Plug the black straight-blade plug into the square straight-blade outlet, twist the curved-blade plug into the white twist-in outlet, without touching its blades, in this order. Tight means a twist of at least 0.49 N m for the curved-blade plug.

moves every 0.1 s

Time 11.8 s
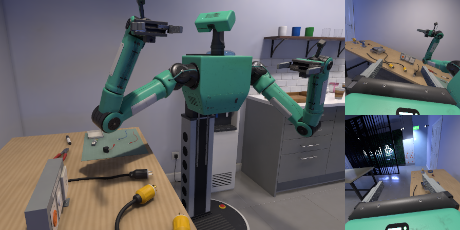C514 R491481433545507411411498455110e432563485 L613515484418508444443489581110e678592555

R501499502 L501499502
R501496502 L501497502
R500489502e500490500 L500490502e500491499
R500480502e500482500 L500481502e499482499
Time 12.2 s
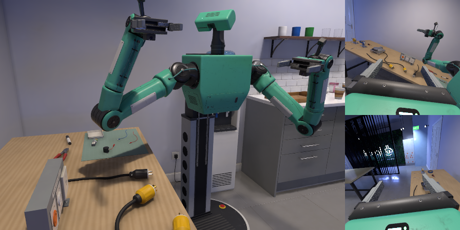C514 R491478433545507411411498455110e431561485 L613512484418508444443488581110e678590554

R500475502e499476500 L500475502e500476499
R501474503e498474500 L501474502e501476498
R501475502e499476500 L501475502e500477498
R501480502e502482500 L501480502e498481501
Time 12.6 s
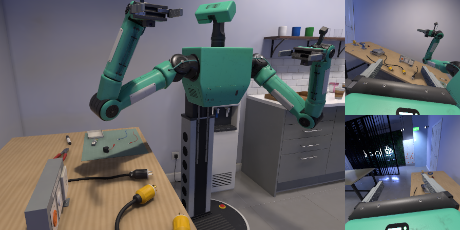C514 R491468434545507411411498455110e431550485 L614501484418508444443488581110e678580553

R501488502e504491500 L500488501e498488504
R501495502
L501499502
hold
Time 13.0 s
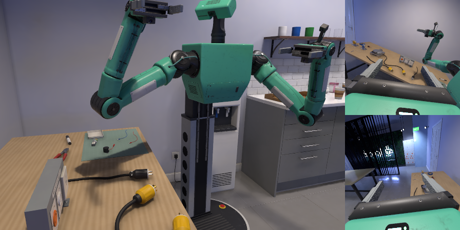C514 R491466433545507411411498455110e432548485 L614500484418508444443489581110e678577555

hold
hold
R500502502500498501497 L497503500501499501495
R499508501500496503495 L492508496503499501491
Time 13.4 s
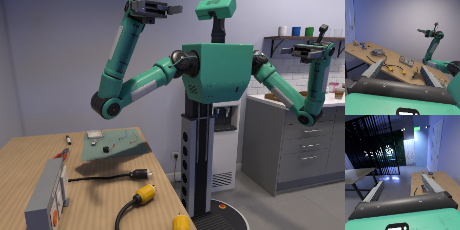C514 R491467434547508412412497453105e432549485 L613501484418508443443487581101e678577555

R498516500500493504500 L484516491505498502500
R498523500500490506497 L477523487508497502495
R498530499501487508500 L472530484510496503500
R497533499501485510497 L468534482512495504496e477516497
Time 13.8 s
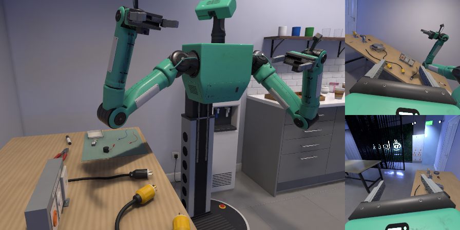C514 R489478432559514420421489440099e437559486 L602512477420512441440475576092e673581554

R496535499501484510500 L466535482512495504500e473517496
R496536499501484510497 L466535481512495504495e472516495
R496536500502484510500 L468535481512495504500e472515495
R496535500502484510500 L468535481512495504495e471515496
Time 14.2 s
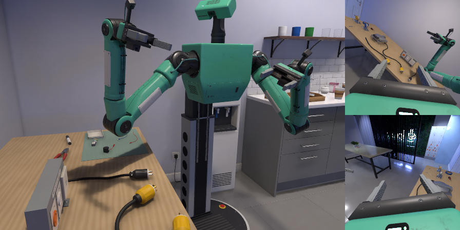C514 R487494432573525437440480422096e442569490 L588527468424518438437458565082e661588552

R496536500501484511500 L467535482512495504500e469514496
R496536500501485511495 L467536482513495504496e468513496
R495536500501485510500e497506511 L467536482513495503500e467511496
R495536500501484510497e487500517 L466535481512495503495
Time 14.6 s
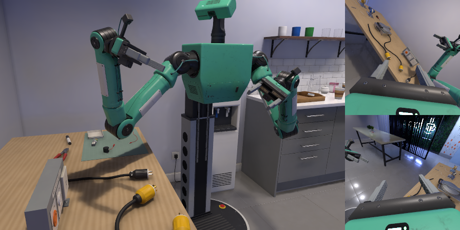C514 R485510431581537455463473411088e442573494 L573543460427526437435444552073e647594551

R494536500501484510500e481495519 L466535481512495504500
R494536501502484510500e476490521 L467535482512495504496
R494537501502484510500e473484521 L467536482512495504500
R494537500501485511495e476482517 L467536482512495504495
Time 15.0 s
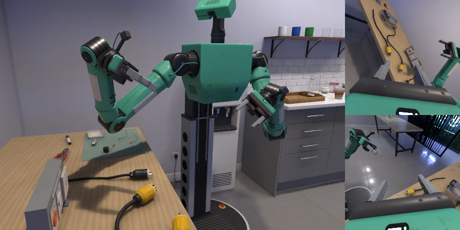C514 R482526430583550476489472405083e433570503 L558558451430533437436432536064e633598550

R493536500501485511500e478480513 L467535482512495504500
R493536500501484510497e480478509 L468534482512495503500
R492536500501484510500e479474507 L470532484511496503500e474498493
R492536500501485510497e482473504 L475526487509496503500e490495490
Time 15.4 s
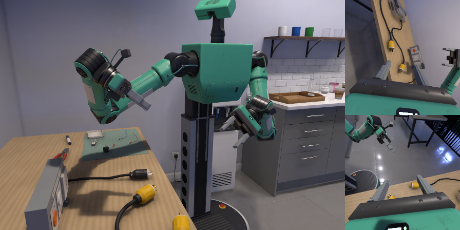C514 R479542429578562496516474405077e424561508 L544573443432540439438424520064e620598548

R492536500501485511500e482468501 L483518491507497502500e496494491
R492535500501485511500e486469497 L490511495504498501500e494496494
R491535500501484510500e491473492 L495505498
R491536500501484510495e495476489
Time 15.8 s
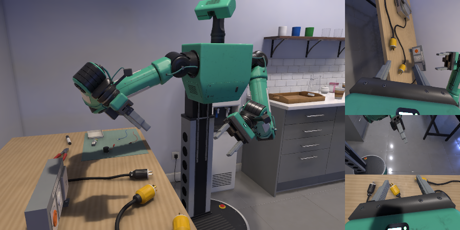C514 R475558428567573514541479411072e418549507 L540578441433542439438423514064e618597546

R491536500501484511500e492465489
R491535499501484511497e493459486
R490536499501484510500e497461483 L501498502
R490535499500485510500e503474481
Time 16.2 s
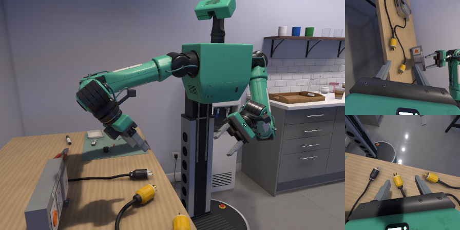C514 R471574427550581530564489424069e416534501 L540577441433542439438423514064e618597546

R489536500500485510500e509498482
R491535500500486509500
R496540503501488508500
R500542505500492506500
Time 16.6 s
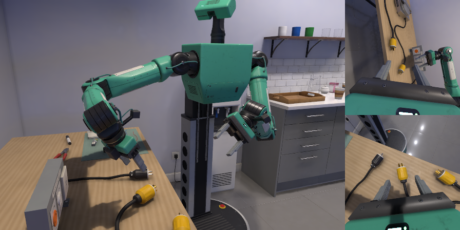C514 R468590427533586539577498437069e420538495 L540577441433542439438423514064e618597546

R503541507500495504500
R504536508
R504527507
R503517505
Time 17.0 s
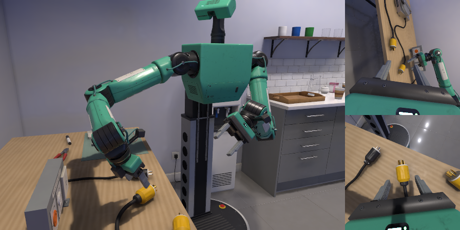C514 R470605429530587540579500439069e423545495 L540577441433542439438423514064e618597546

R501507503
hold
hold
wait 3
R501497503 L501498502
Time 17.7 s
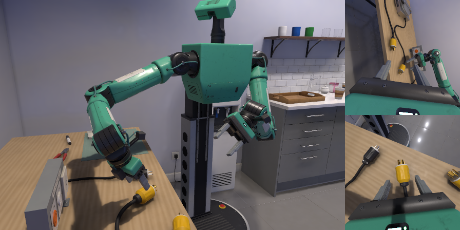C514 R470606430530587539579500439069e423545495 L540577441433542439438423514064e618597546

hold
hold
L501499502
R500498501
hold
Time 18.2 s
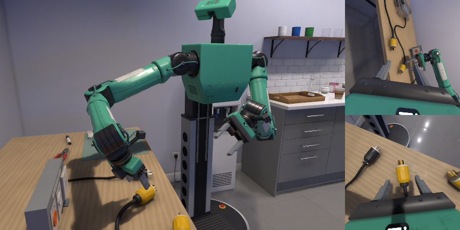C514 R470605430530587539579500439069e422545496 L541577441433542439438423514064e618597546

R501502502
R501506503
R502512504
R503517505
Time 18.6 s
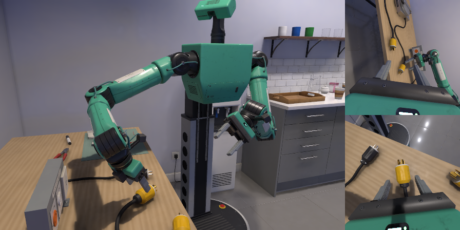C514 R470609431530587539579500439069e423546496 L541577441433542439438423514064e618597546

R505522507
R506523507499501500500
R505520507
R504516507
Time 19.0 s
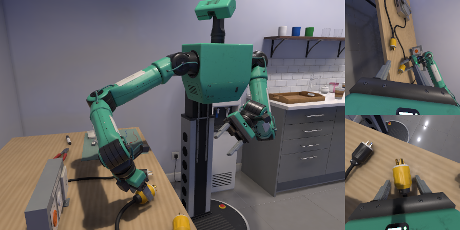C514 R472619433531587539579500438069e424550497 L541577441433542439438423514064e618597546

R503510505
R502506503
R501502502
hold
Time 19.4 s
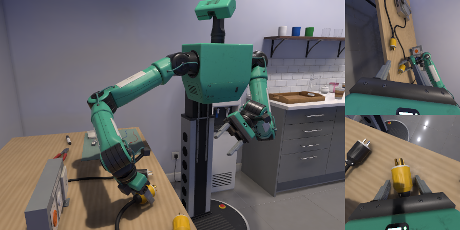C514 R473622434531587539579500438069e424552498 L541577441433542439438423514064e618597546

R501498502500500501460
R500498502500500501460
R500499501500500500460
R500499501500500500460
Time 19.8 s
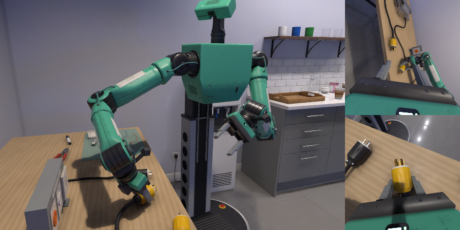C514 R473621434530587539579500438049e424552498 L541577441433542439438423514064e618597546

R500499501500500500490
R500499501500499500490
R500499501499500500490
R501499502499500500500
hold
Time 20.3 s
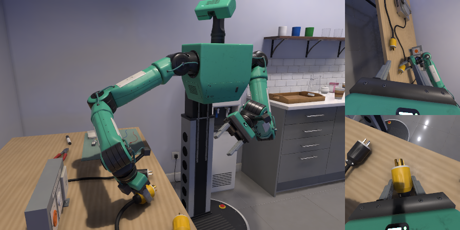C514 R473621434530587538579500438049e424552498 L541577441433542439438423514064e618597546

hold
hold
R500494501
R501489501
R503481500501500499500
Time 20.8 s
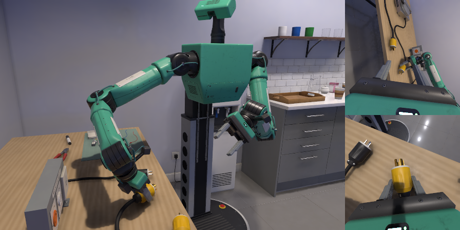C514 R473620434530587539579500439049e424551498 L541577441433542439438423514064e618597546

R507475499502501498500
R517471495503502497500
R527471492505503495500
R537476489508504493500
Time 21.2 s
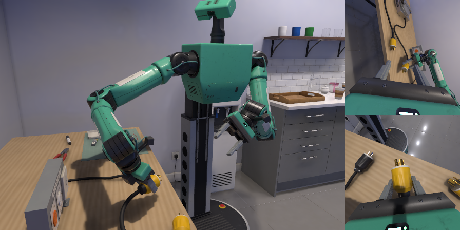C514 R479609432535584542577499437049e426551494 L541577441433542439438423514064e618597546

R544480486509505492500
R548482484510505491500e532517473
R548483484510505490500e530506471
R547482485510505490500e530506474
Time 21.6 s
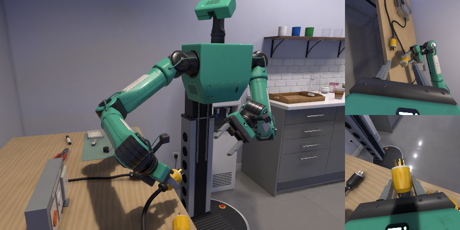C514 R499602425549571551572500431049e438557484 L541577441433542439438423514064e618597546

R545482488509505491500
R543481494507504493500
R537481501505503494500
R529482508503502496500
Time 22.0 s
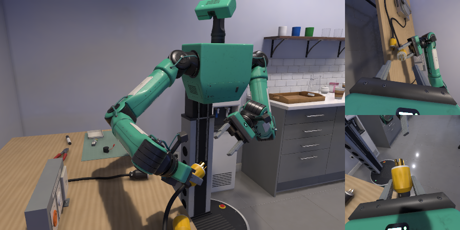C514 R516595421559559555568501427049e448561477 L541577441433542439438423514064e618597546

R521485512
R514488512
R509491508
R504495505
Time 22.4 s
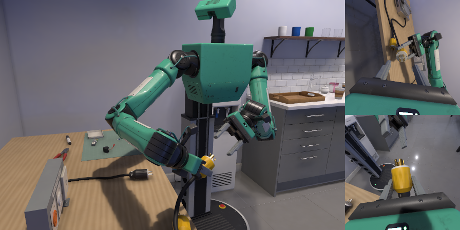C514 R523590425560558555567501426049e448562478 L541577441433542439438423514064e618597546

hold
hold
hold
L497500500e502497496
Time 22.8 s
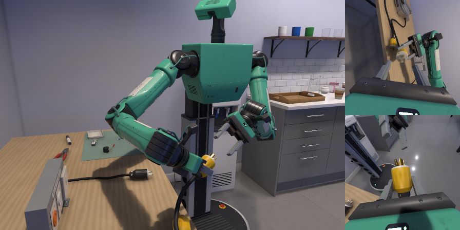C514 R523590425560557555567501426049e448562478 L540577441433542439438423514064e618597546

L494503497e504494492
R501498501 L489507492501500500500e504492487
L485510488e498491486
L481511485501499500500e499487482
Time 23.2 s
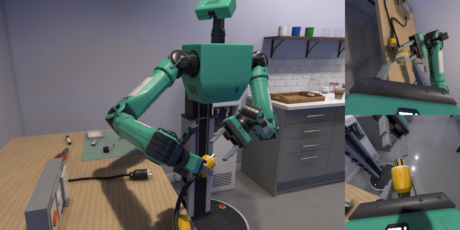C514 R524590425560557555567501426049e448562478 L535581436433543440438422513064e619594542

R500498502 L479512484e498485481
L481512485e498485481
L482511486e498485481
L485509487e495486484
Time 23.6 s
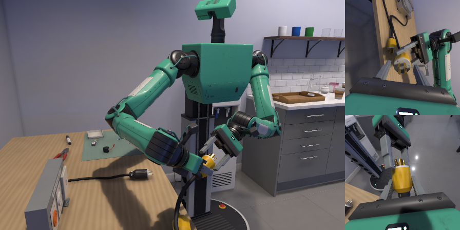C514 R523590425560557555567501426049e448562478 L527587429433543439438422512064e618588534

L487507490e496487486
L491505494e499488487
L495502497e502491490
L498499499
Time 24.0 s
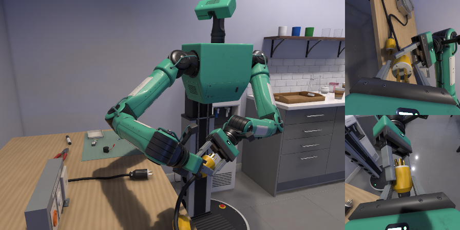C514 R523590425560557555567501426049e448562478 L523589426433543439438422512064e618584530

hold
hold
L501499502500500500460
L501499502500500500460
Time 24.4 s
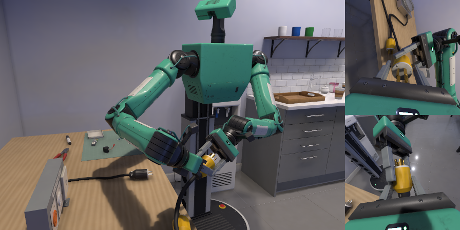C514 R523590425560557555567501426049e448562478 L523589426433543439438422512052e618584529

L501499501500500500460
L500498501500500500490
L500498502500500500490
L500498502500500501490
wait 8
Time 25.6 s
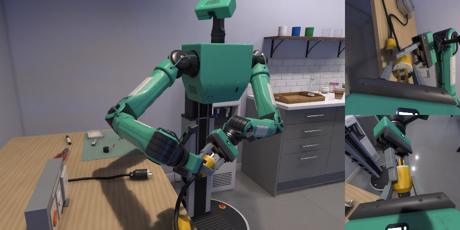C514 R523590425560557556567501426049e448562478 L523589426433543439438422512049e618584530

R501499502500500499521
hold
L500498502
L501497502499500500500
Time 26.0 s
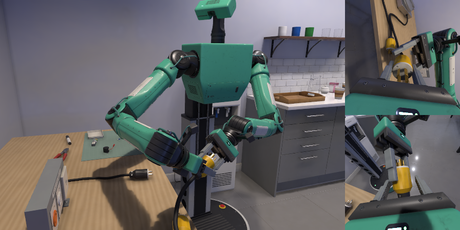C514 R523590425561557556567501426070e448562478 L523589426433543440439422512049e618584529

R499497500
R496493498
R491488494
R485483491e497486493
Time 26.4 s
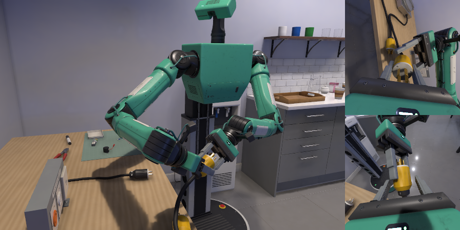C514 R521588424561557556567501426070e448561477 L523589426433543440439422512049e618584529

R479482493499502501495e488479496
R472484500498504503500
R467491511498506504492 L500498502499500499500
R465500523498507504500 L500498502497502497500
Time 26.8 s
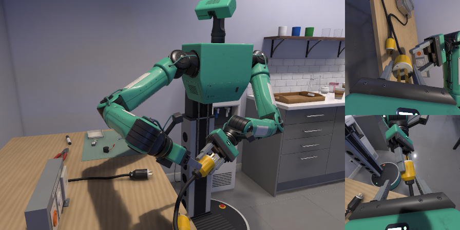C514 R510582423561560551563501423070e438552480 L523589426433543440438422513049e618584529

R463506531498509505500 L500498502493504494500
R462508534497510505500 L501498502489506491500
R462508535497510505496e458432532 L501498502486508488500
R465508533498509505500e471411520 L502498501483510486500
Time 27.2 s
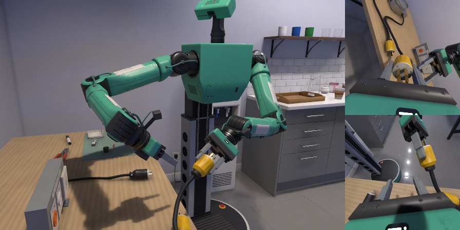C514 R494586436563567540552502415058e418531496 L522589426434544439430434529049e621581527

R467509532498508506500e488404509 L502498501481512484500
R467512532497509506500e499414508 L502498501478514480500
R464516535497510506500e505431508 L501498501474517477500
R464519536497510505500 L500497502472518475500
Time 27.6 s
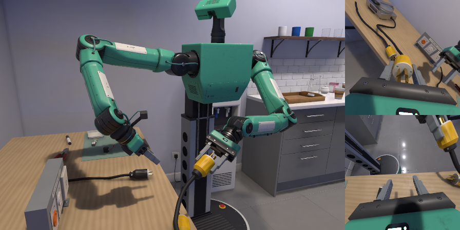C514 R481592449562573529540502408058e416493500 L523589426433544440426469559049e629573521

R465522537497509506500 L499497502470519474500e516468481
R468523536497509506500 L499498502470519474500
R469523535498509506500 L501498502470519474500e512465482
R473520532498508505500 L501498502472518475500
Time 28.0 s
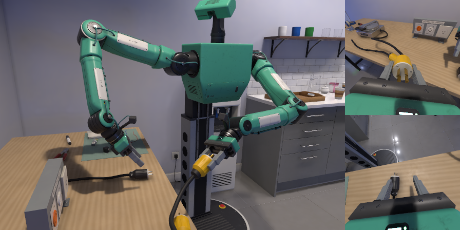C514 R466602464559579517527501404058e417482505 L523589426434544440445526579049e635559513

R478516526498507504500 L501497502474517477500
R485511519498505503500 L500498502476515480500e502471488
R490507513 L500498502478514482500
R496503506500501501500 L500498501482512485500
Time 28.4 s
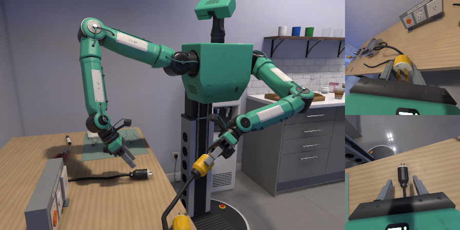C514 R459607472557581511519500402058e416480508 L523589426434544439478566572049e637547508

L500498501486509488500
L500498502490506492500
L500497502493504496500
hold
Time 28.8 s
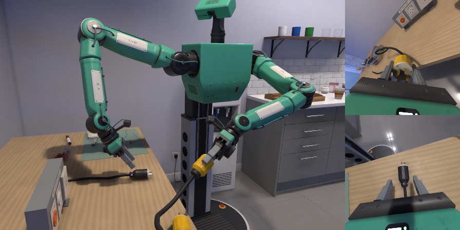C514 R458608472557582511519500402058e416480507 L523589426433544440494578563049e637543506

L501498502498501500500
hold
hold
hold
R502502502
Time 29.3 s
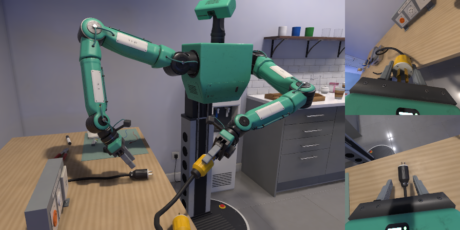C514 R458608472557582511519500402058e416480507 L523589426433544440495578562049e637543507

R504506502500501501500
R507512502500503501500
R509517501500504501500
R512521502499503500500
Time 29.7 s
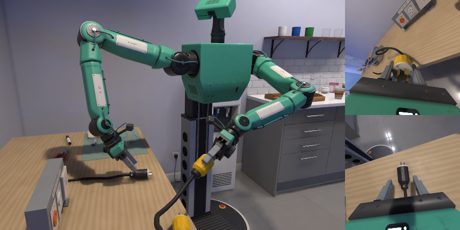C514 R461613472556582509515501401058e415484506 L523589426433544440495578562049e637543507

R512521502499502500500
R510518502
R508515502500501501500
R506510502
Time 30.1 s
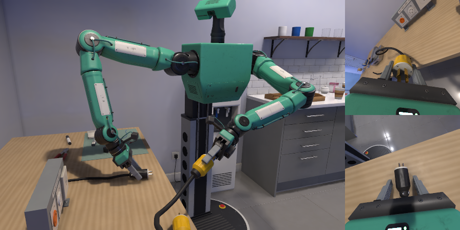C514 R465622473556582508513500401058e414492503 L523589426433544440495578562049e637543506

R504505502
R502502502
R501500502
hold
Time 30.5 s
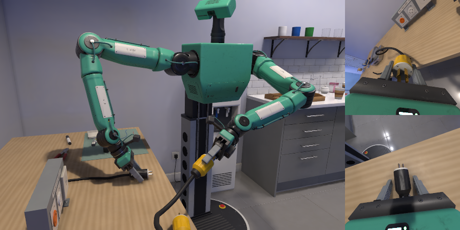C514 R466624473556583508513500401058e414494503 L523589426433544440495578562049e637543507

R500498501500500500460
R500498501500500500460
R500499502500500500460
R501499502500500500490
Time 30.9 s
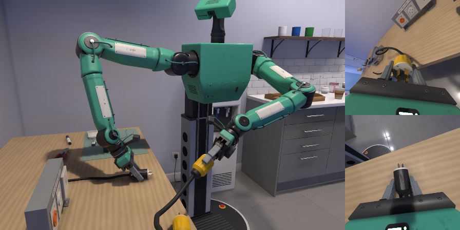C514 R466623473556582508513500401039e414494503 L523589426433544440495578562049e637543507

R501499502500500500490
R500499501499500500490
hold
R500499501500500500500
hold
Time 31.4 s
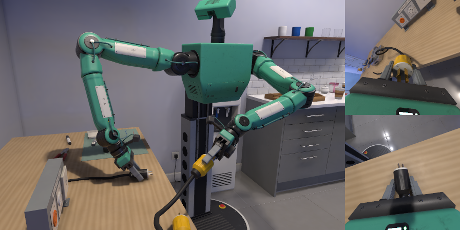C514 R466623473556582507513500401039e414494503 L523589426433544440495578562049e637543507

hold
hold
R501493502
R500485502
R500476501500502501500
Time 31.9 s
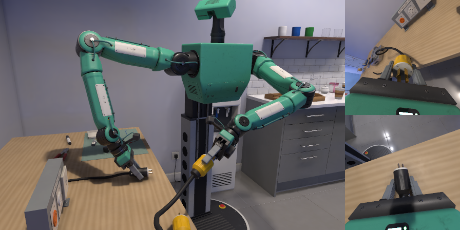C514 R466621473556583507513500401039e415491504 L523589426433544440495578562049e637543507

R500470500500504501500
R498469498499507503500
R497473497498510505500
R496481496498513506500
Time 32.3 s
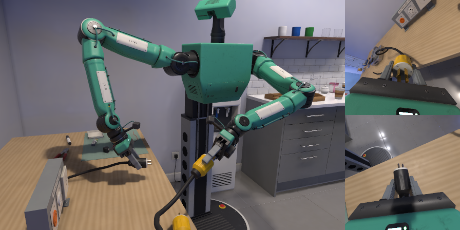C514 R465609472553585501503499400039e417479507 L523589426433544440495578562049e637543507

R495487495498516507500
R494489494498518508500
R494489494498518509500
R494490495498518509500
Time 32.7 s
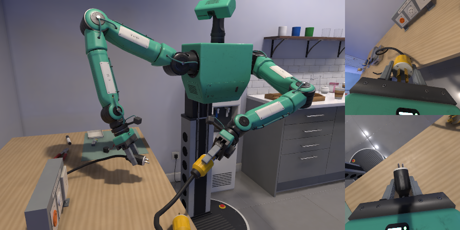C514 R463605469541590487479496402039e420470508 L523589426433544440495578562049e637543507

R494490495499517508500
R493490494500518508500
R493491495500518508500
R494491495500518507500
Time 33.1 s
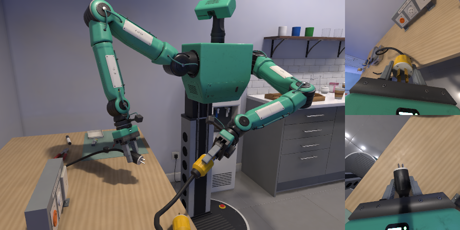C514 R460601466526594478455491411039e426462504 L523589426433544440495578562049e637543507

R494491495501518507500
R494491495502518507500
R494491495502518506500
R495492495501518506500e520490484
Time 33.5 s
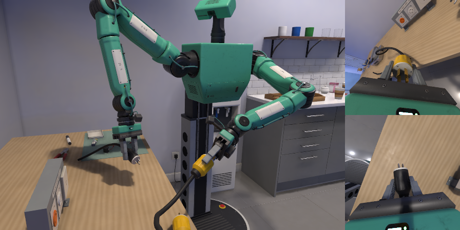C514 R458598463511596475434488426039e436456497 L523589426433544440495578562049e637543507

R494492495501519505500e520492485
R494493495501519505500e522492483
R494494494501519504500e524493481
R495494494501519504500
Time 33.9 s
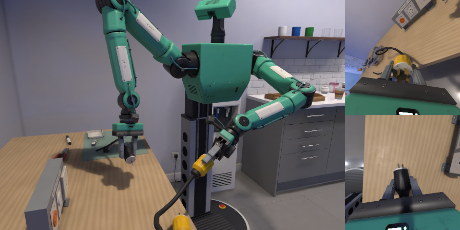C514 R455596460497597475417484447039e444452492 L523589426433544440495578562049e637543506

R494494494501519504500
R494494494500519504500
R494495494499519503500
R495496494499518503500
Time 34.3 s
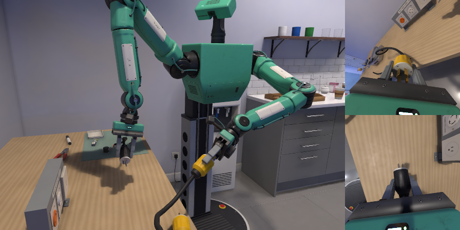C514 R453594456486596477406480472039e453450485 L523589426433544440495578562049e637543506

R495498494499518503500
R495498494498519504500
R495498494497519504500e511504488
R495498494497518504500e502506493
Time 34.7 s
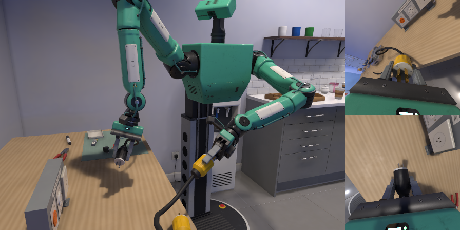C514 R451594453475595480403475500039e459450480 L523589426433544440495578562049e637543506

R494499494498518504500e494508496
R495500494498519505500e488512498
R495501494497518505500e480516501
R496501495497517506500e481518499
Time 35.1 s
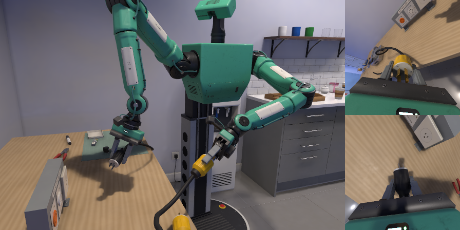C514 R448595449464592485409469527039e453455480 L523589426433544440495578562049e637543506

R495501494497518507500
R495502494497518507500
R496502493497518507500
R496501494497517508500 L501498501
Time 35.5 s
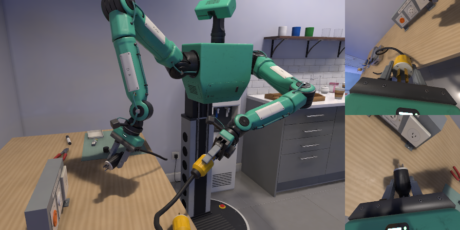C514 R446596446452587492423462551039e452460476 L523589426433544440495578562049e637543507

R495502494498517508500
R494502494499517509500
R495503494499517509500e503522485
R496503494500517509500e496525488
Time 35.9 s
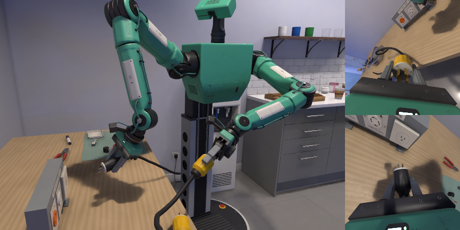C514 R444598443441580504443455569039e456467470 L523589426433544440495578562049e637543506

R495503495500516509500e500524487
R493503494500516509500e508521484
R491503494500514508500
R485505493500510506500
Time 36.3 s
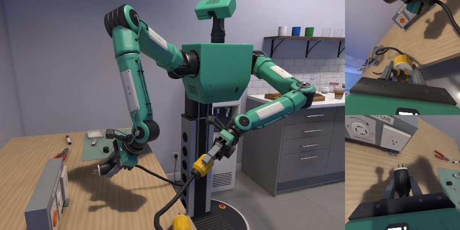C514 R441600440433572519467449579039e457476464 L523589426433544440495578562049e637543507

R479507493500507504500
R475507493
R476506493499501500500
R481504495499500500500
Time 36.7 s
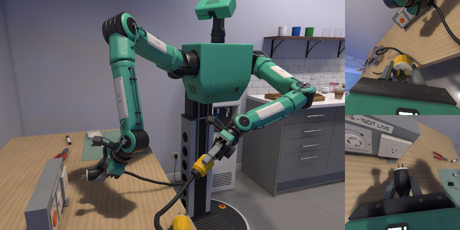C514 R431604436432570523474448581039e455481463 L523589426433544440495578562049e637543507

R488502498
R495500500
hold
hold
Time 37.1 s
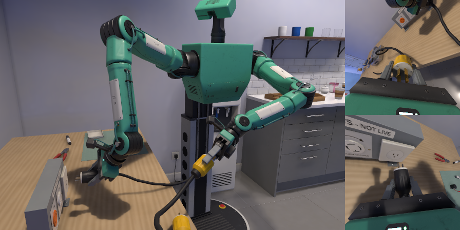C514 R428605435432570523474448582039e453483464 L523589426433544440495578562049e637543507

hold
R499499500
R497500497499501500500
R493501495e502506497
R491501494499500500500
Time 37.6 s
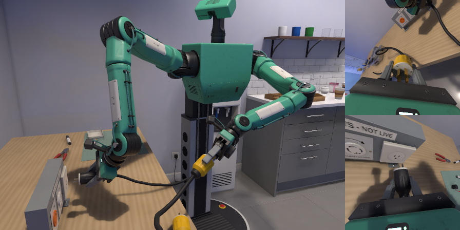C514 R426606433432570523475449582039e453484463 L523589426433544440495578562049e637543507

R493500495
R496499498
hold
hold
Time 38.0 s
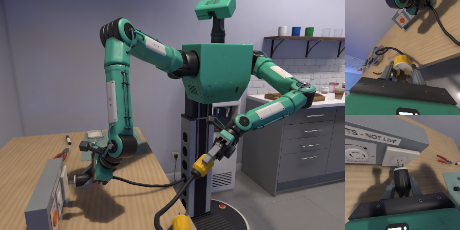C514 R424606431432570523475449582039e453485463 L523589426433544440495578562049e637543506

R500498502
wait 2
R499499501
R498499501499500499500
R496499501
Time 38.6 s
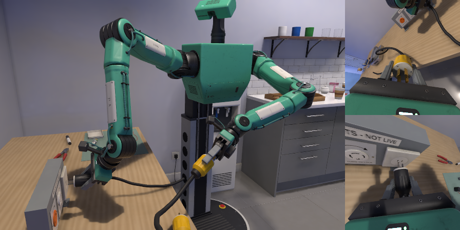C514 R423606431433570522475450583039e452485463 L523589426433544440495578562049e637543507

R495498501
R495498500
R495498500
R495499500
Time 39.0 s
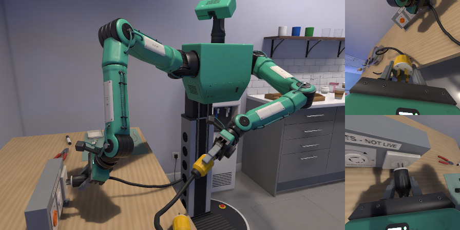C514 R421606431433571522475450583039e451485464 L523589426433544440495578562049e637543507

hold
R498499501
hold
hold
R497499501
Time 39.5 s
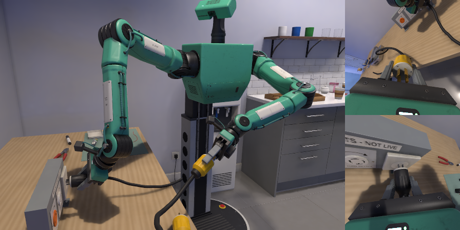C514 R420606430433570522475450583039e451486464 L523589426433544440495578562049e637543506

R494499500500500499500
R492500500
R490501499
R488501499
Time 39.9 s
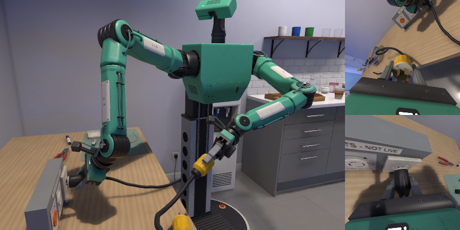C514 R419606430433571523475450583039e450486465 L523589426433544440495578562049e637543506

R486502499
R485503499 L499499501499500500500
R486503499
R488503500
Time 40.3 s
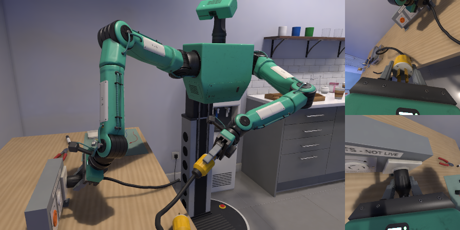C514 R417606429433571523475450582039e449487465 L524589426434544439495578562049e637543506

hold
hold
R490503500
R492502500
R495501501
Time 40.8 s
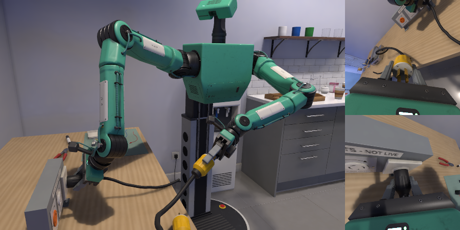C514 R417606429434571523474450582039e449487465 L523589426434544439495578562049e637543506

R498499501500500500500
R500498502 L499498501
R501498502
hold
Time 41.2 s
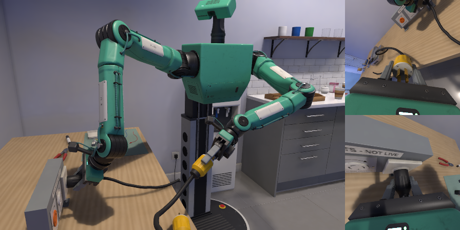C514 R417606429434571523474449582039e449486465 L522589426434544439495578562049e636543506

hold
R502498502
hold
R501498502499501500519
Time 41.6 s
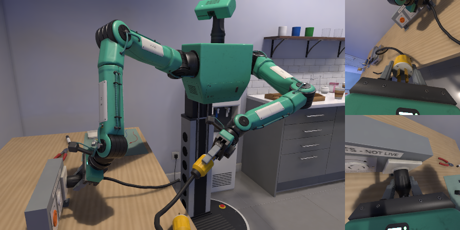C514 R417606429434571523474449582039e449486465 L523589426434544439495578562049e637543507

hold
hold
hold
R501498501
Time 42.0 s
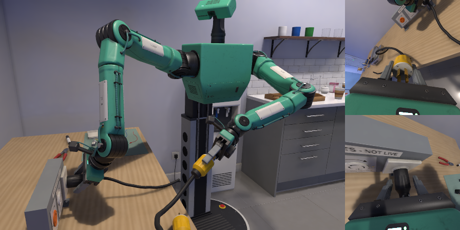C514 R418606429434571523475450583058e449486465 L523589426434544439495578562049e637543507

R503495500
R506490498e506496497
R511483496500499500503
R515476494500499500512 L502498502
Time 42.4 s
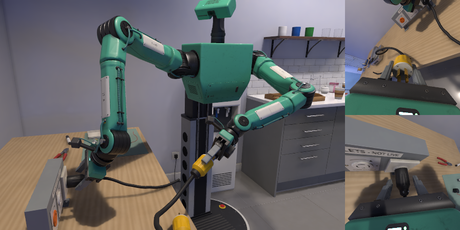C514 R421601428434571523474450583068e450483465 L523589426434544439495578562049e637543507

R519468493
R520463495
R518463498e508478505
R515466501
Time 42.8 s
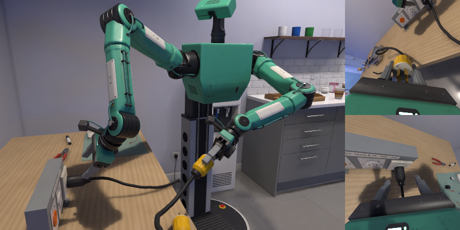C514 R428587425434571522474450583070e452474468 L523589426434544439495578562049e637543507

R511473503
R507482503
R503491503
hold
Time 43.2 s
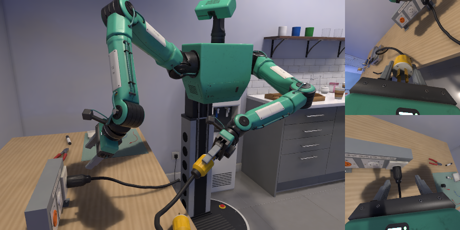C514 R431580426434571523474450583070e453468471 L523589426434544439495578562049e637543507

hold
hold
hold
R500498502499501500500
R498497503498503500500
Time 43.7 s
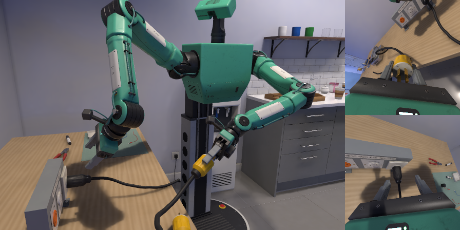C514 R431580426434572523475450583070e453468471 L523589426434544439495578562049e637543507

R496496504497506500500
R494495505495509500500
R493494505493512500500
R492493506491514499500e485503510
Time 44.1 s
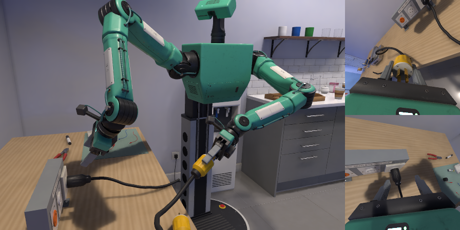C514 R428579427438574526488458590070e450468473 L523589426434544439495578562049e637543507

R490494508490517499500e481504513
R489495510489520499500e479506514
R490495511489523499500e478507515
R491496513488525499500e477509516
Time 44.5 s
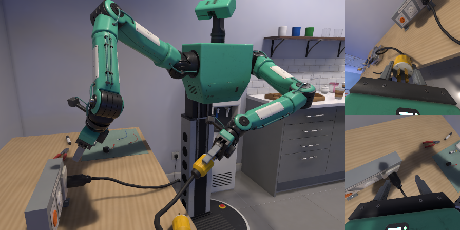C514 R423577431449580532516473595070e441469480 L523589426434544439495578562049e637543507

R492498513488528499500e475512518
R494501514489530498500e475516518
R497504514490532497500e474519519
R501506513491533497500e474523519
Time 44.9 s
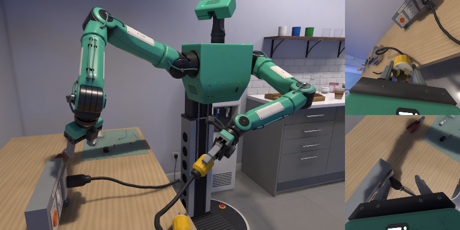C514 R421578436468587537556486581070e430474489 L523589426434544439495578562049e637543507

R505509511492534497500e475527518
R510511510494534496500e477531516
R515512508496534495500e479533515
R521513506498534495500e481538512
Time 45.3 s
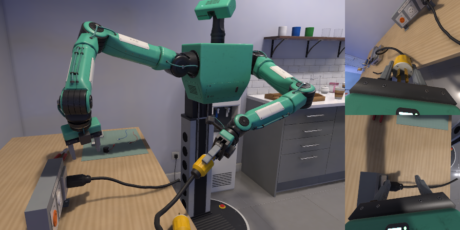C514 R425583439494592540588486545070e420484497 L523589426434544439495578562049e637543507

R526513504501534494500e484541509
R531513500503533494500e488543505
R536511497505531493500e491544503
R541509494507529493500e495546498
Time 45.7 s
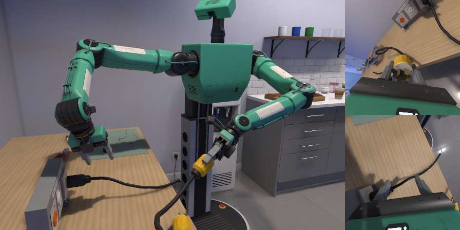C514 R439589438523588541597476498070e415500500 L523589426434544439495578562049e637543507

R545505491509527493500e499543494
R547502489511524494500
R548498487512522494500
R550494487513520494500e510536485
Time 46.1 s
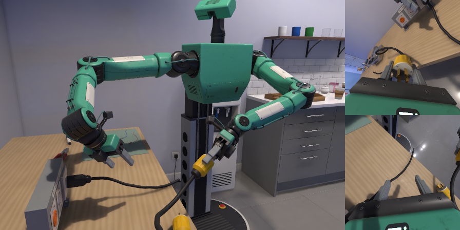C514 R459590432546578543587471461070e416517497 L523589426434544439495578562049e637543507

R550490486513517495500e514531481
R550485485513514496500e517528478
R549484487514512496500e519525476
R548481487514510497500e521522475
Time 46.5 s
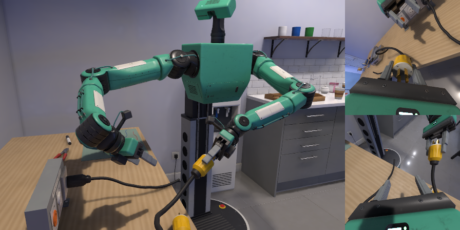C514 R479584426559565547575476439070e422527489 L523589426434544439495578562049e637543507

R545479488513508498500e521517476
R542477490512506499500e521513477
R538477491511505500500e521511478
R535477493510503500500e521508479
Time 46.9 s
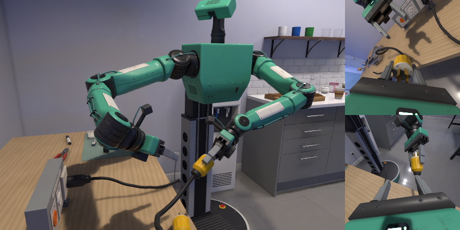C514 R497575421564556553570488429070e430532480 L523589426434544439495578562049e637543507

R531478494509502500500e520506481
R527480495508502501500e518504483
R523482497506502501500e515502486
R518484499505501501500e513501488
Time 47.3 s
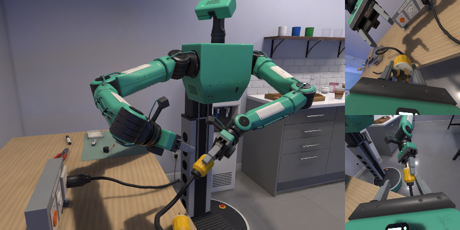C514 R507568419565550557568497427070e436533474 L523589426434544439495578562049e637543507

R514487499504501501500
R510491500 L500498502
R506494501501500500500
hold
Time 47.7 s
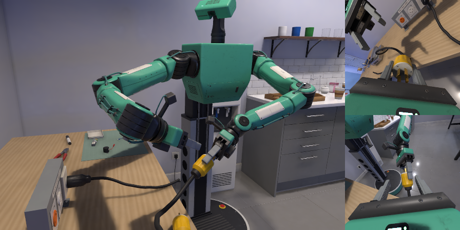C514 R511565418564549559568500426070e439533472 L523589426434544439495578562049e637543507

hold
hold
R501503501
R503508501
R505515501
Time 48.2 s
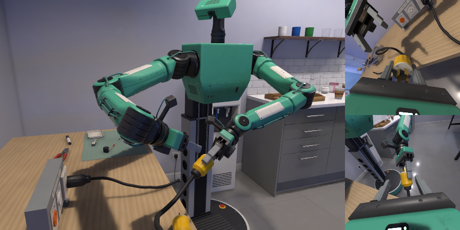C514 R511567418565549559568500426070e439534471 L523589426434544439495578562049e637543507

R506520500
R506524500
R506524500
R505518501
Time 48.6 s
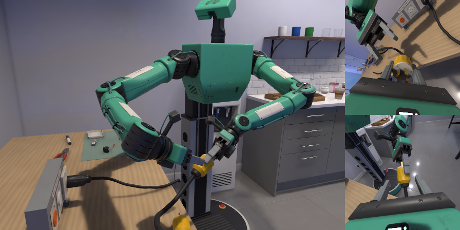C514 R514578417564548559568500426070e442538470 L523589426434544439495578562049e637543507

R503511501
hold
R501500502
hold
hold
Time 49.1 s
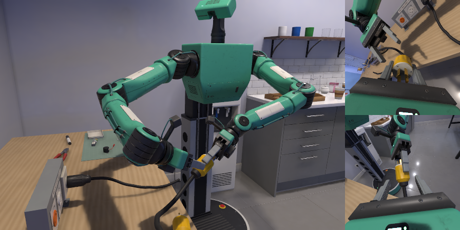C514 R514580417565549559568500426070e443540470 L523589426434544439495578562049e637543507

R503500504
R505503506500501500500
R509507510
R512510513
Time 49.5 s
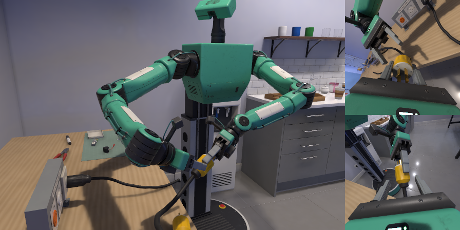C514 R516582419565549558567500426070e442540471 L523589426434544439495578562049e637543507

R515512516501500501500e501503500
R515512516
R514510514
R511509511
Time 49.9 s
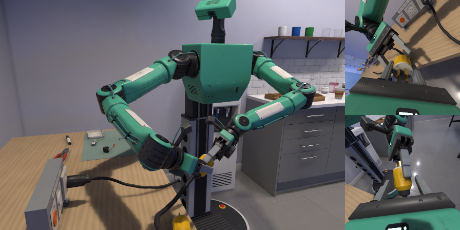C514 R522587424565549559567501426070e442542472 L523589426434544439495578562049e637543507

R508506508
R505503506
hold
hold
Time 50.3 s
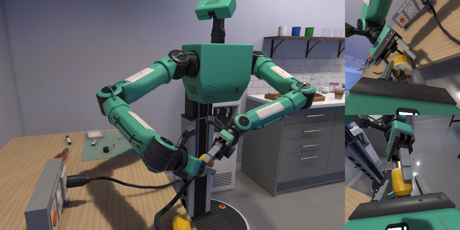C514 R524589426565549559567501426070e442542472 L523589426434544439495578562049e637543507

R501499502500500500460
R501499502500500500460
R500498502500500500460
R500498501499500500490
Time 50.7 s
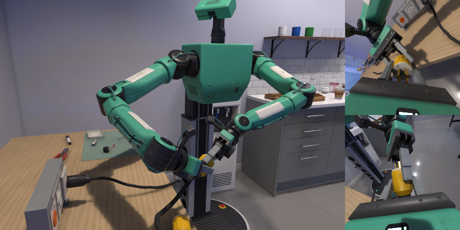C514 R524590427565548559567501426049e441543472 L523589426434544439495578562049e637543506

R500498501499500500490
R501499501500500500490
hold
hold
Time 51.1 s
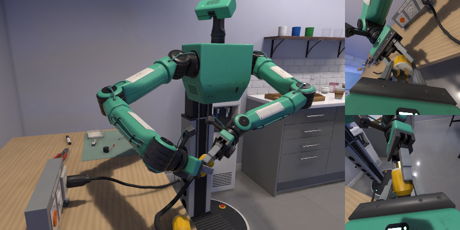C514 R525590426565548559567501426049e442543472 L523589426434544439495578562049e637543507

R500498502
hold
hold
hold
L501498501499501501512
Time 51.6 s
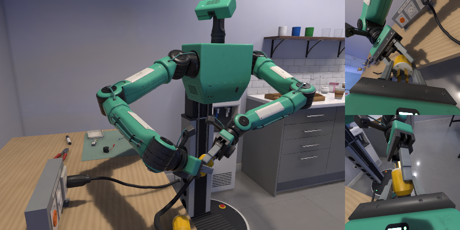C514 R524589427565549559567501426049e441542472 L523589426434544439495578562049e637543507

hold
hold
hold
L502498504
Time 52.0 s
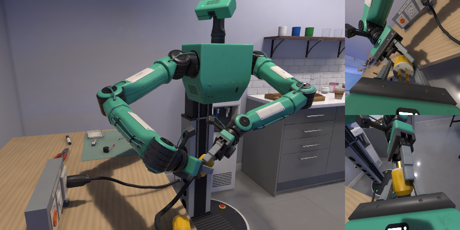C514 R524590427564548560567501426049e442543472 L523589426433543440495578562061e637543507

L506495508
L513491513
L520486519
L527479525e534491508
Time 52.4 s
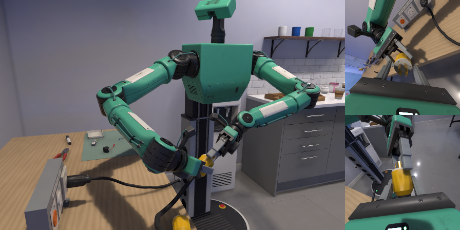C514 R524590427565548559567501426049e442543472 L528586430433543440495578562061e644544509

L532474530e539486510
R499498501498500501500 L533470531e540483512
R497499500497498501500 L533467531500500500500e539480513
R494499500496495501500 L530468529e534477512
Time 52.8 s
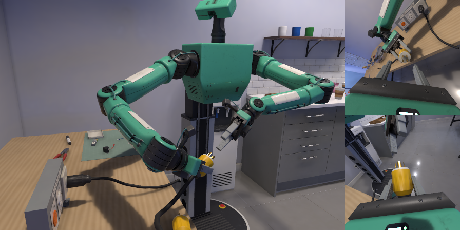C514 R524590427563549560568501427049e442542472 L541574442433543439494579562061e662538514

R491500499494491502500 L527470526
R487500498492488504500 L521476521
R485501498490486505500 L514483515
R483501498490485505500 L508490509
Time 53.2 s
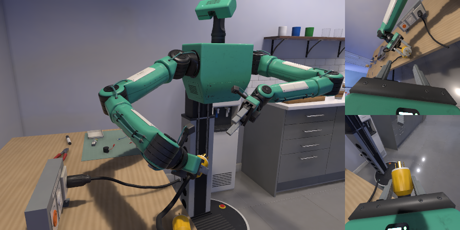C514 R519590426551558564579497439049e444541470 L551564451433543439494578562061e673531519

R483501497490484504500
R483500497490483504500
R483500497489483503500 L500499501
R483500498489483502500
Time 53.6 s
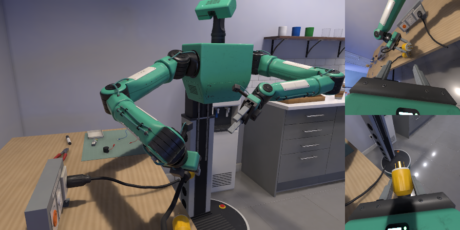C514 R511592424531569565592495461049e446539467 L551563451433543439494578562061e674530520

R483500498490483501500
R483500497490483501500
R484501497490483500500
R484501497490483499500
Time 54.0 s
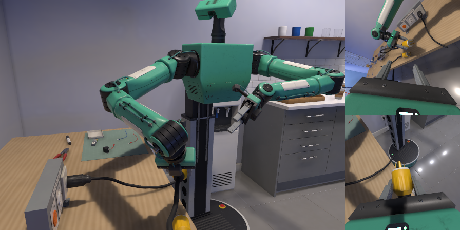C514 R504593422514578561599492487049e446538467 L551563452433543439494578562061e674530520

R484500497491483499500
R483500497492483499500
R484500498493483498500
R483501498493482497500
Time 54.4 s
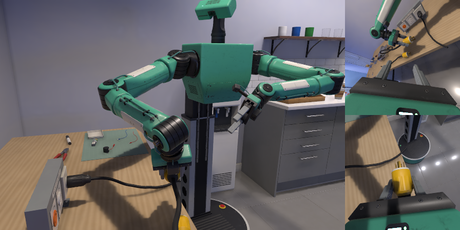C514 R497594421501584554599490513049e444536468 L551563452433543439494578562061e674530520

R483501498494482497500e495493502
R484500498495482497500
R483500498495481496500
R484501498495481496500
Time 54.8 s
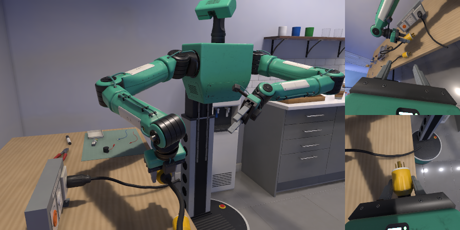C514 R489595419491588547591488540049e441533470 L551563452433543439494578562061e674530520

R483501498496481496500
R483500498498482497500
R483500498499481497500
R483501499500481497500
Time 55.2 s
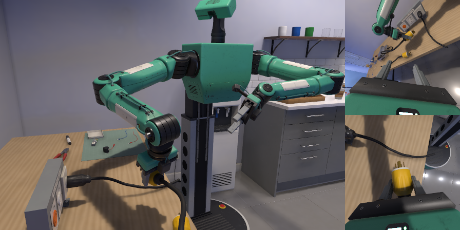C514 R482596418483590541575485564049e439532471 L551563452433543439494578562061e674530520

R483501499500481497500
R483501499500481498500
R483501498501481499500
R483501499501481499500
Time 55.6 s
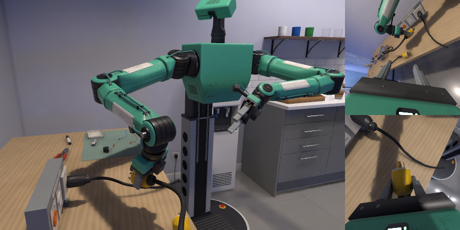C514 R474597417474589537554482582049e437531473 L551563452433543439494578562061e674530520

R483501499502481500500
R482501499503481500500
R483501499503481501500
R482501499503481501500
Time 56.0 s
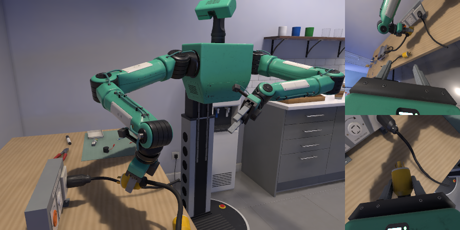C514 R466599416463587532530478593049e435531474 L551563452433543439494578562061e674530520

R483501499503481502500
R482501499503481502500
R483501499502481503500
R482501499502481504500
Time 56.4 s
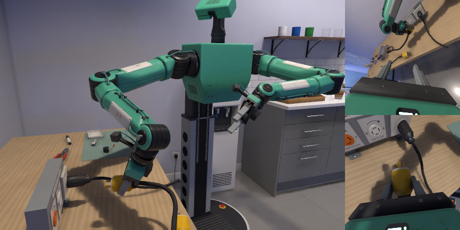C514 R458600415452584525505474597049e433530476 L551563452433543439494578562061e674530520

R482501499503481504500
R482502499503482504500
R481502498502483504500
R478503496502485503500
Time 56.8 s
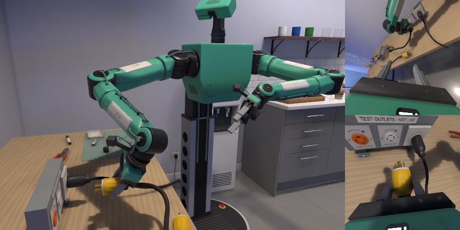C514 R450602414440579514482469593049e431529478 L551563452433543439494578562061e674530520

R475505495501489502500e495495504
R473506494501493501500
R474506494500497500500
R478505494
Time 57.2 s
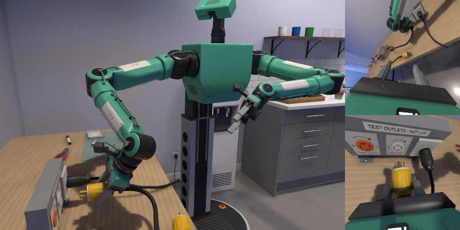C514 R439605411437577510473467590049e429527480 L551563452433543439494578562061e674530520

R485503496
R493501499
hold
hold
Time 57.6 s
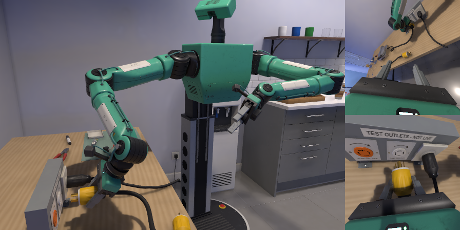C514 R434606409437577509473467591049e429527480 L551563452433543439494578562061e674530520

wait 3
R501497501 L501499502
hold
hold
R502498502
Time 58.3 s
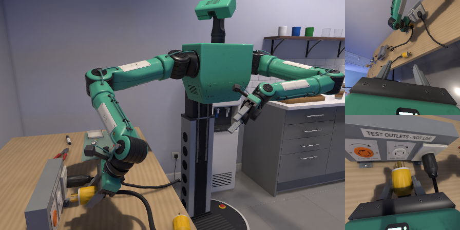C514 R434606409437577509473467591049e429527480 L551563452433543439494578562061e674530520

hold
R501498502
R498497501
R495497501500499499500
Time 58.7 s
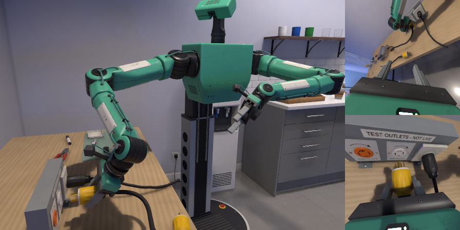C514 R434606409437577509473467591049e428527480 L551563452433543439494578562061e674530520

R491497501
R489497501499499498500
R491497500
R495498500
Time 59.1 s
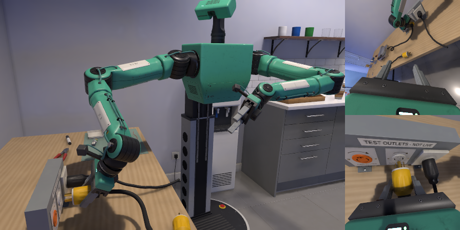C514 R429606409438578508472468591049e427526482 L551563452433543439494578562061e674530520

R499498501
hold
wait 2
R499498501500499499500
R497498500
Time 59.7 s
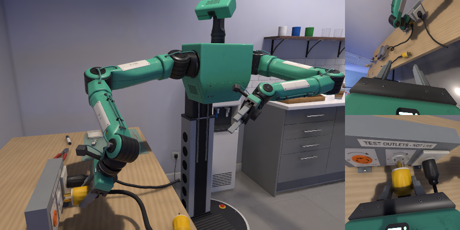C514 R429606409438578508472468591049e427526482 L551563452433543439494578562061e674530520

R496497500
R495497500
R495498500
R495498500
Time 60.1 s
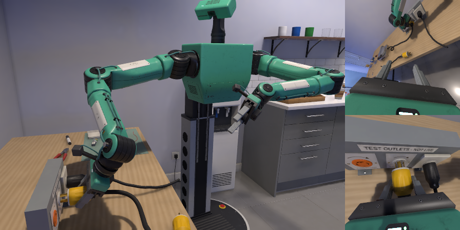C514 R427606408438578508472468591049e426526482 L551563452433543439494578562061e674530520

R496498500
hold
R500498501501499500500
hold
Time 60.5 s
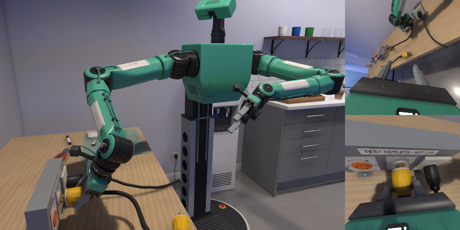C514 R425606407437577508472468590049e427526482 L551563452433543439494578562061e674530520

hold
hold
R499497501
R497497501501500499500
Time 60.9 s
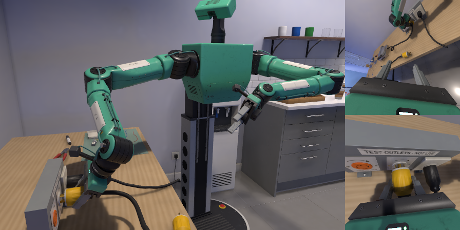C514 R425606407437577509472467590049e427526482 L551563452433543439494578562061e674530520

R495498500
R494498500501500500500
R492499500501499500500
R489499499
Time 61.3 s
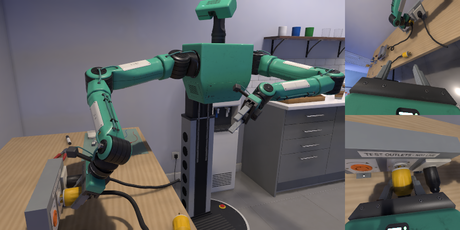C514 R424606407437577510472466590049e427526482 L552563452433543439494578562061e674530520

R486500498 L499500501
R484501497
R484501498
R489501500 L499499501
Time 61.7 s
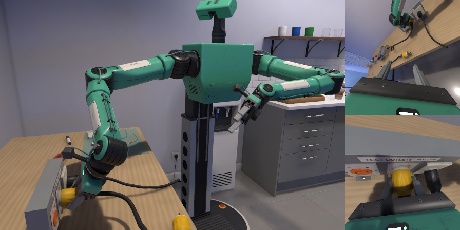C514 R422606406438577511472465590049e427527482 L552563452433543439494578562061e674530520

hold
R489501499
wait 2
R491500500
R493500500
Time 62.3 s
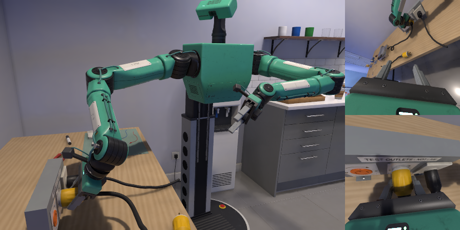C514 R422606406438577511472465590049e427527482 L552563452433543439494578562061e674530520

R496499501498499499500
R498498501496499498500
R498498501492499497500
R498498501490499496500 L500499502
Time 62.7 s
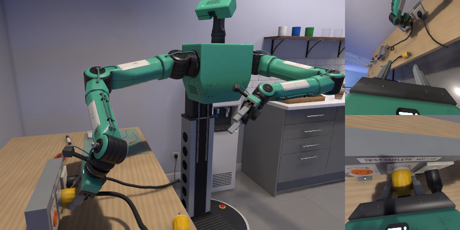C514 R422606406439579506472471591049e425526483 L551563451433543440495578562061e674530520

R498498501489499496500
R498498501489500496500
R498498501489500496500
R498498501488500495500
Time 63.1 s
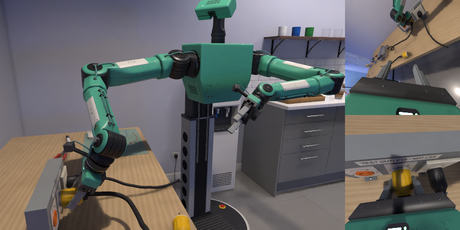C514 R422606406442582495471485594049e422523488 L551563451433543439494578562061e674530520

R498498501488500495500
R498498501489500496500
R499498501488500496500 L501499502
R499498501488500495500
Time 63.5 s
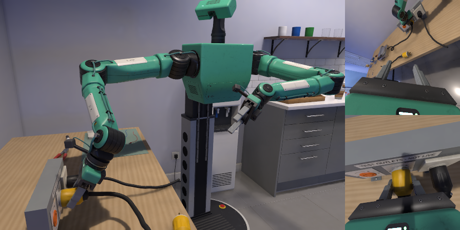C514 R422606405446583483470501595049e419519492 L551563452433543439494578562061e674530520

R499498502490500496500
R498499502491500497500
hold
hold
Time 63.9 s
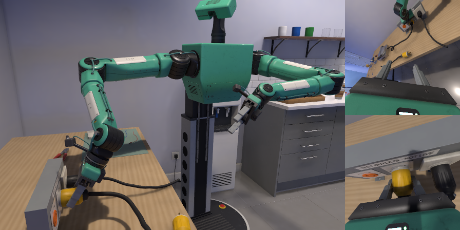C514 R422606405449582476471510595049e417518495 L552563451433543439494578562061e674530520

R499498502498499499500
R500497502499499499500
R501497502
R502497502500499499500
hold
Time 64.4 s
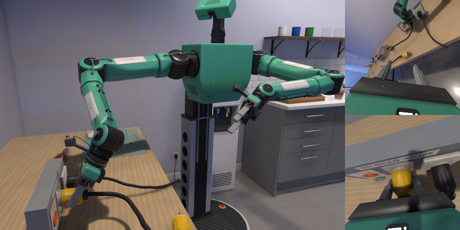C514 R422606405449583476471510595049e417518495 L551563452433543440495578562061e674530520

hold
R502497503500499499519 L501499502
hold
hold
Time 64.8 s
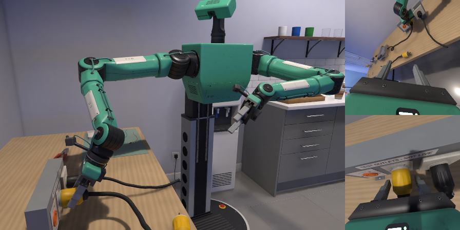C514 R423605405450583475470510595068e417517495 L551563452433543439494578562061e674530520

L500499501
R500499500
R502495501
R504490503
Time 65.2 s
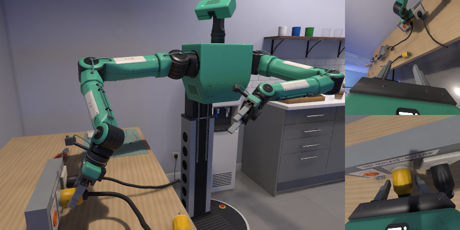C514 R423604405450583475470510595068e417517495 L551563451433543439494578562061e674530520

R507482506
R510475507
R515470508
R520468510
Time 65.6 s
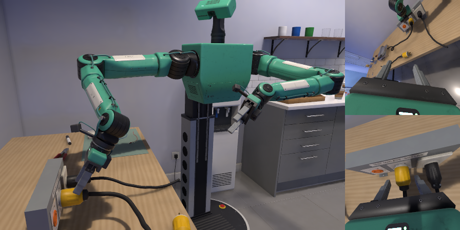C514 R428594408450583475470510595068e415514498 L551563452433543439494578562061e674530520

R526468511
R530469511
R530474511
R527479510
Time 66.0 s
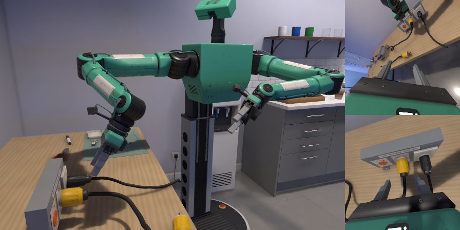C514 R440583412450583475470510595068e414513499 L551563452433543439494578562061e674530520

R520485508
R513490505
R507495503
hold
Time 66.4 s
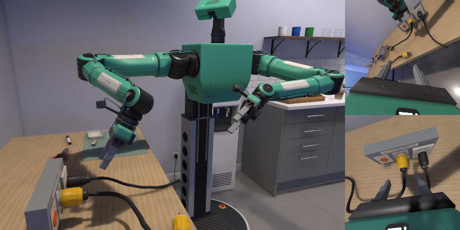C514 R445579413450583475470510595068e415513498 L551563452433543439494578562061e674530520

hold
hold
hold
hold
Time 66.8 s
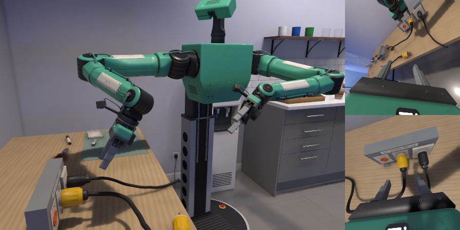C514 R445579413450583476470510595068e415513498 L551563452433543439494578562061e674530520

R500499501
hold
hold
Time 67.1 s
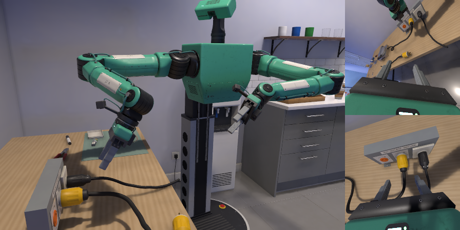C514 R445580413450583476470510595068e415513498 L551563452433543439494578562061e674530520

hold
hold
hold
hold
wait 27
done
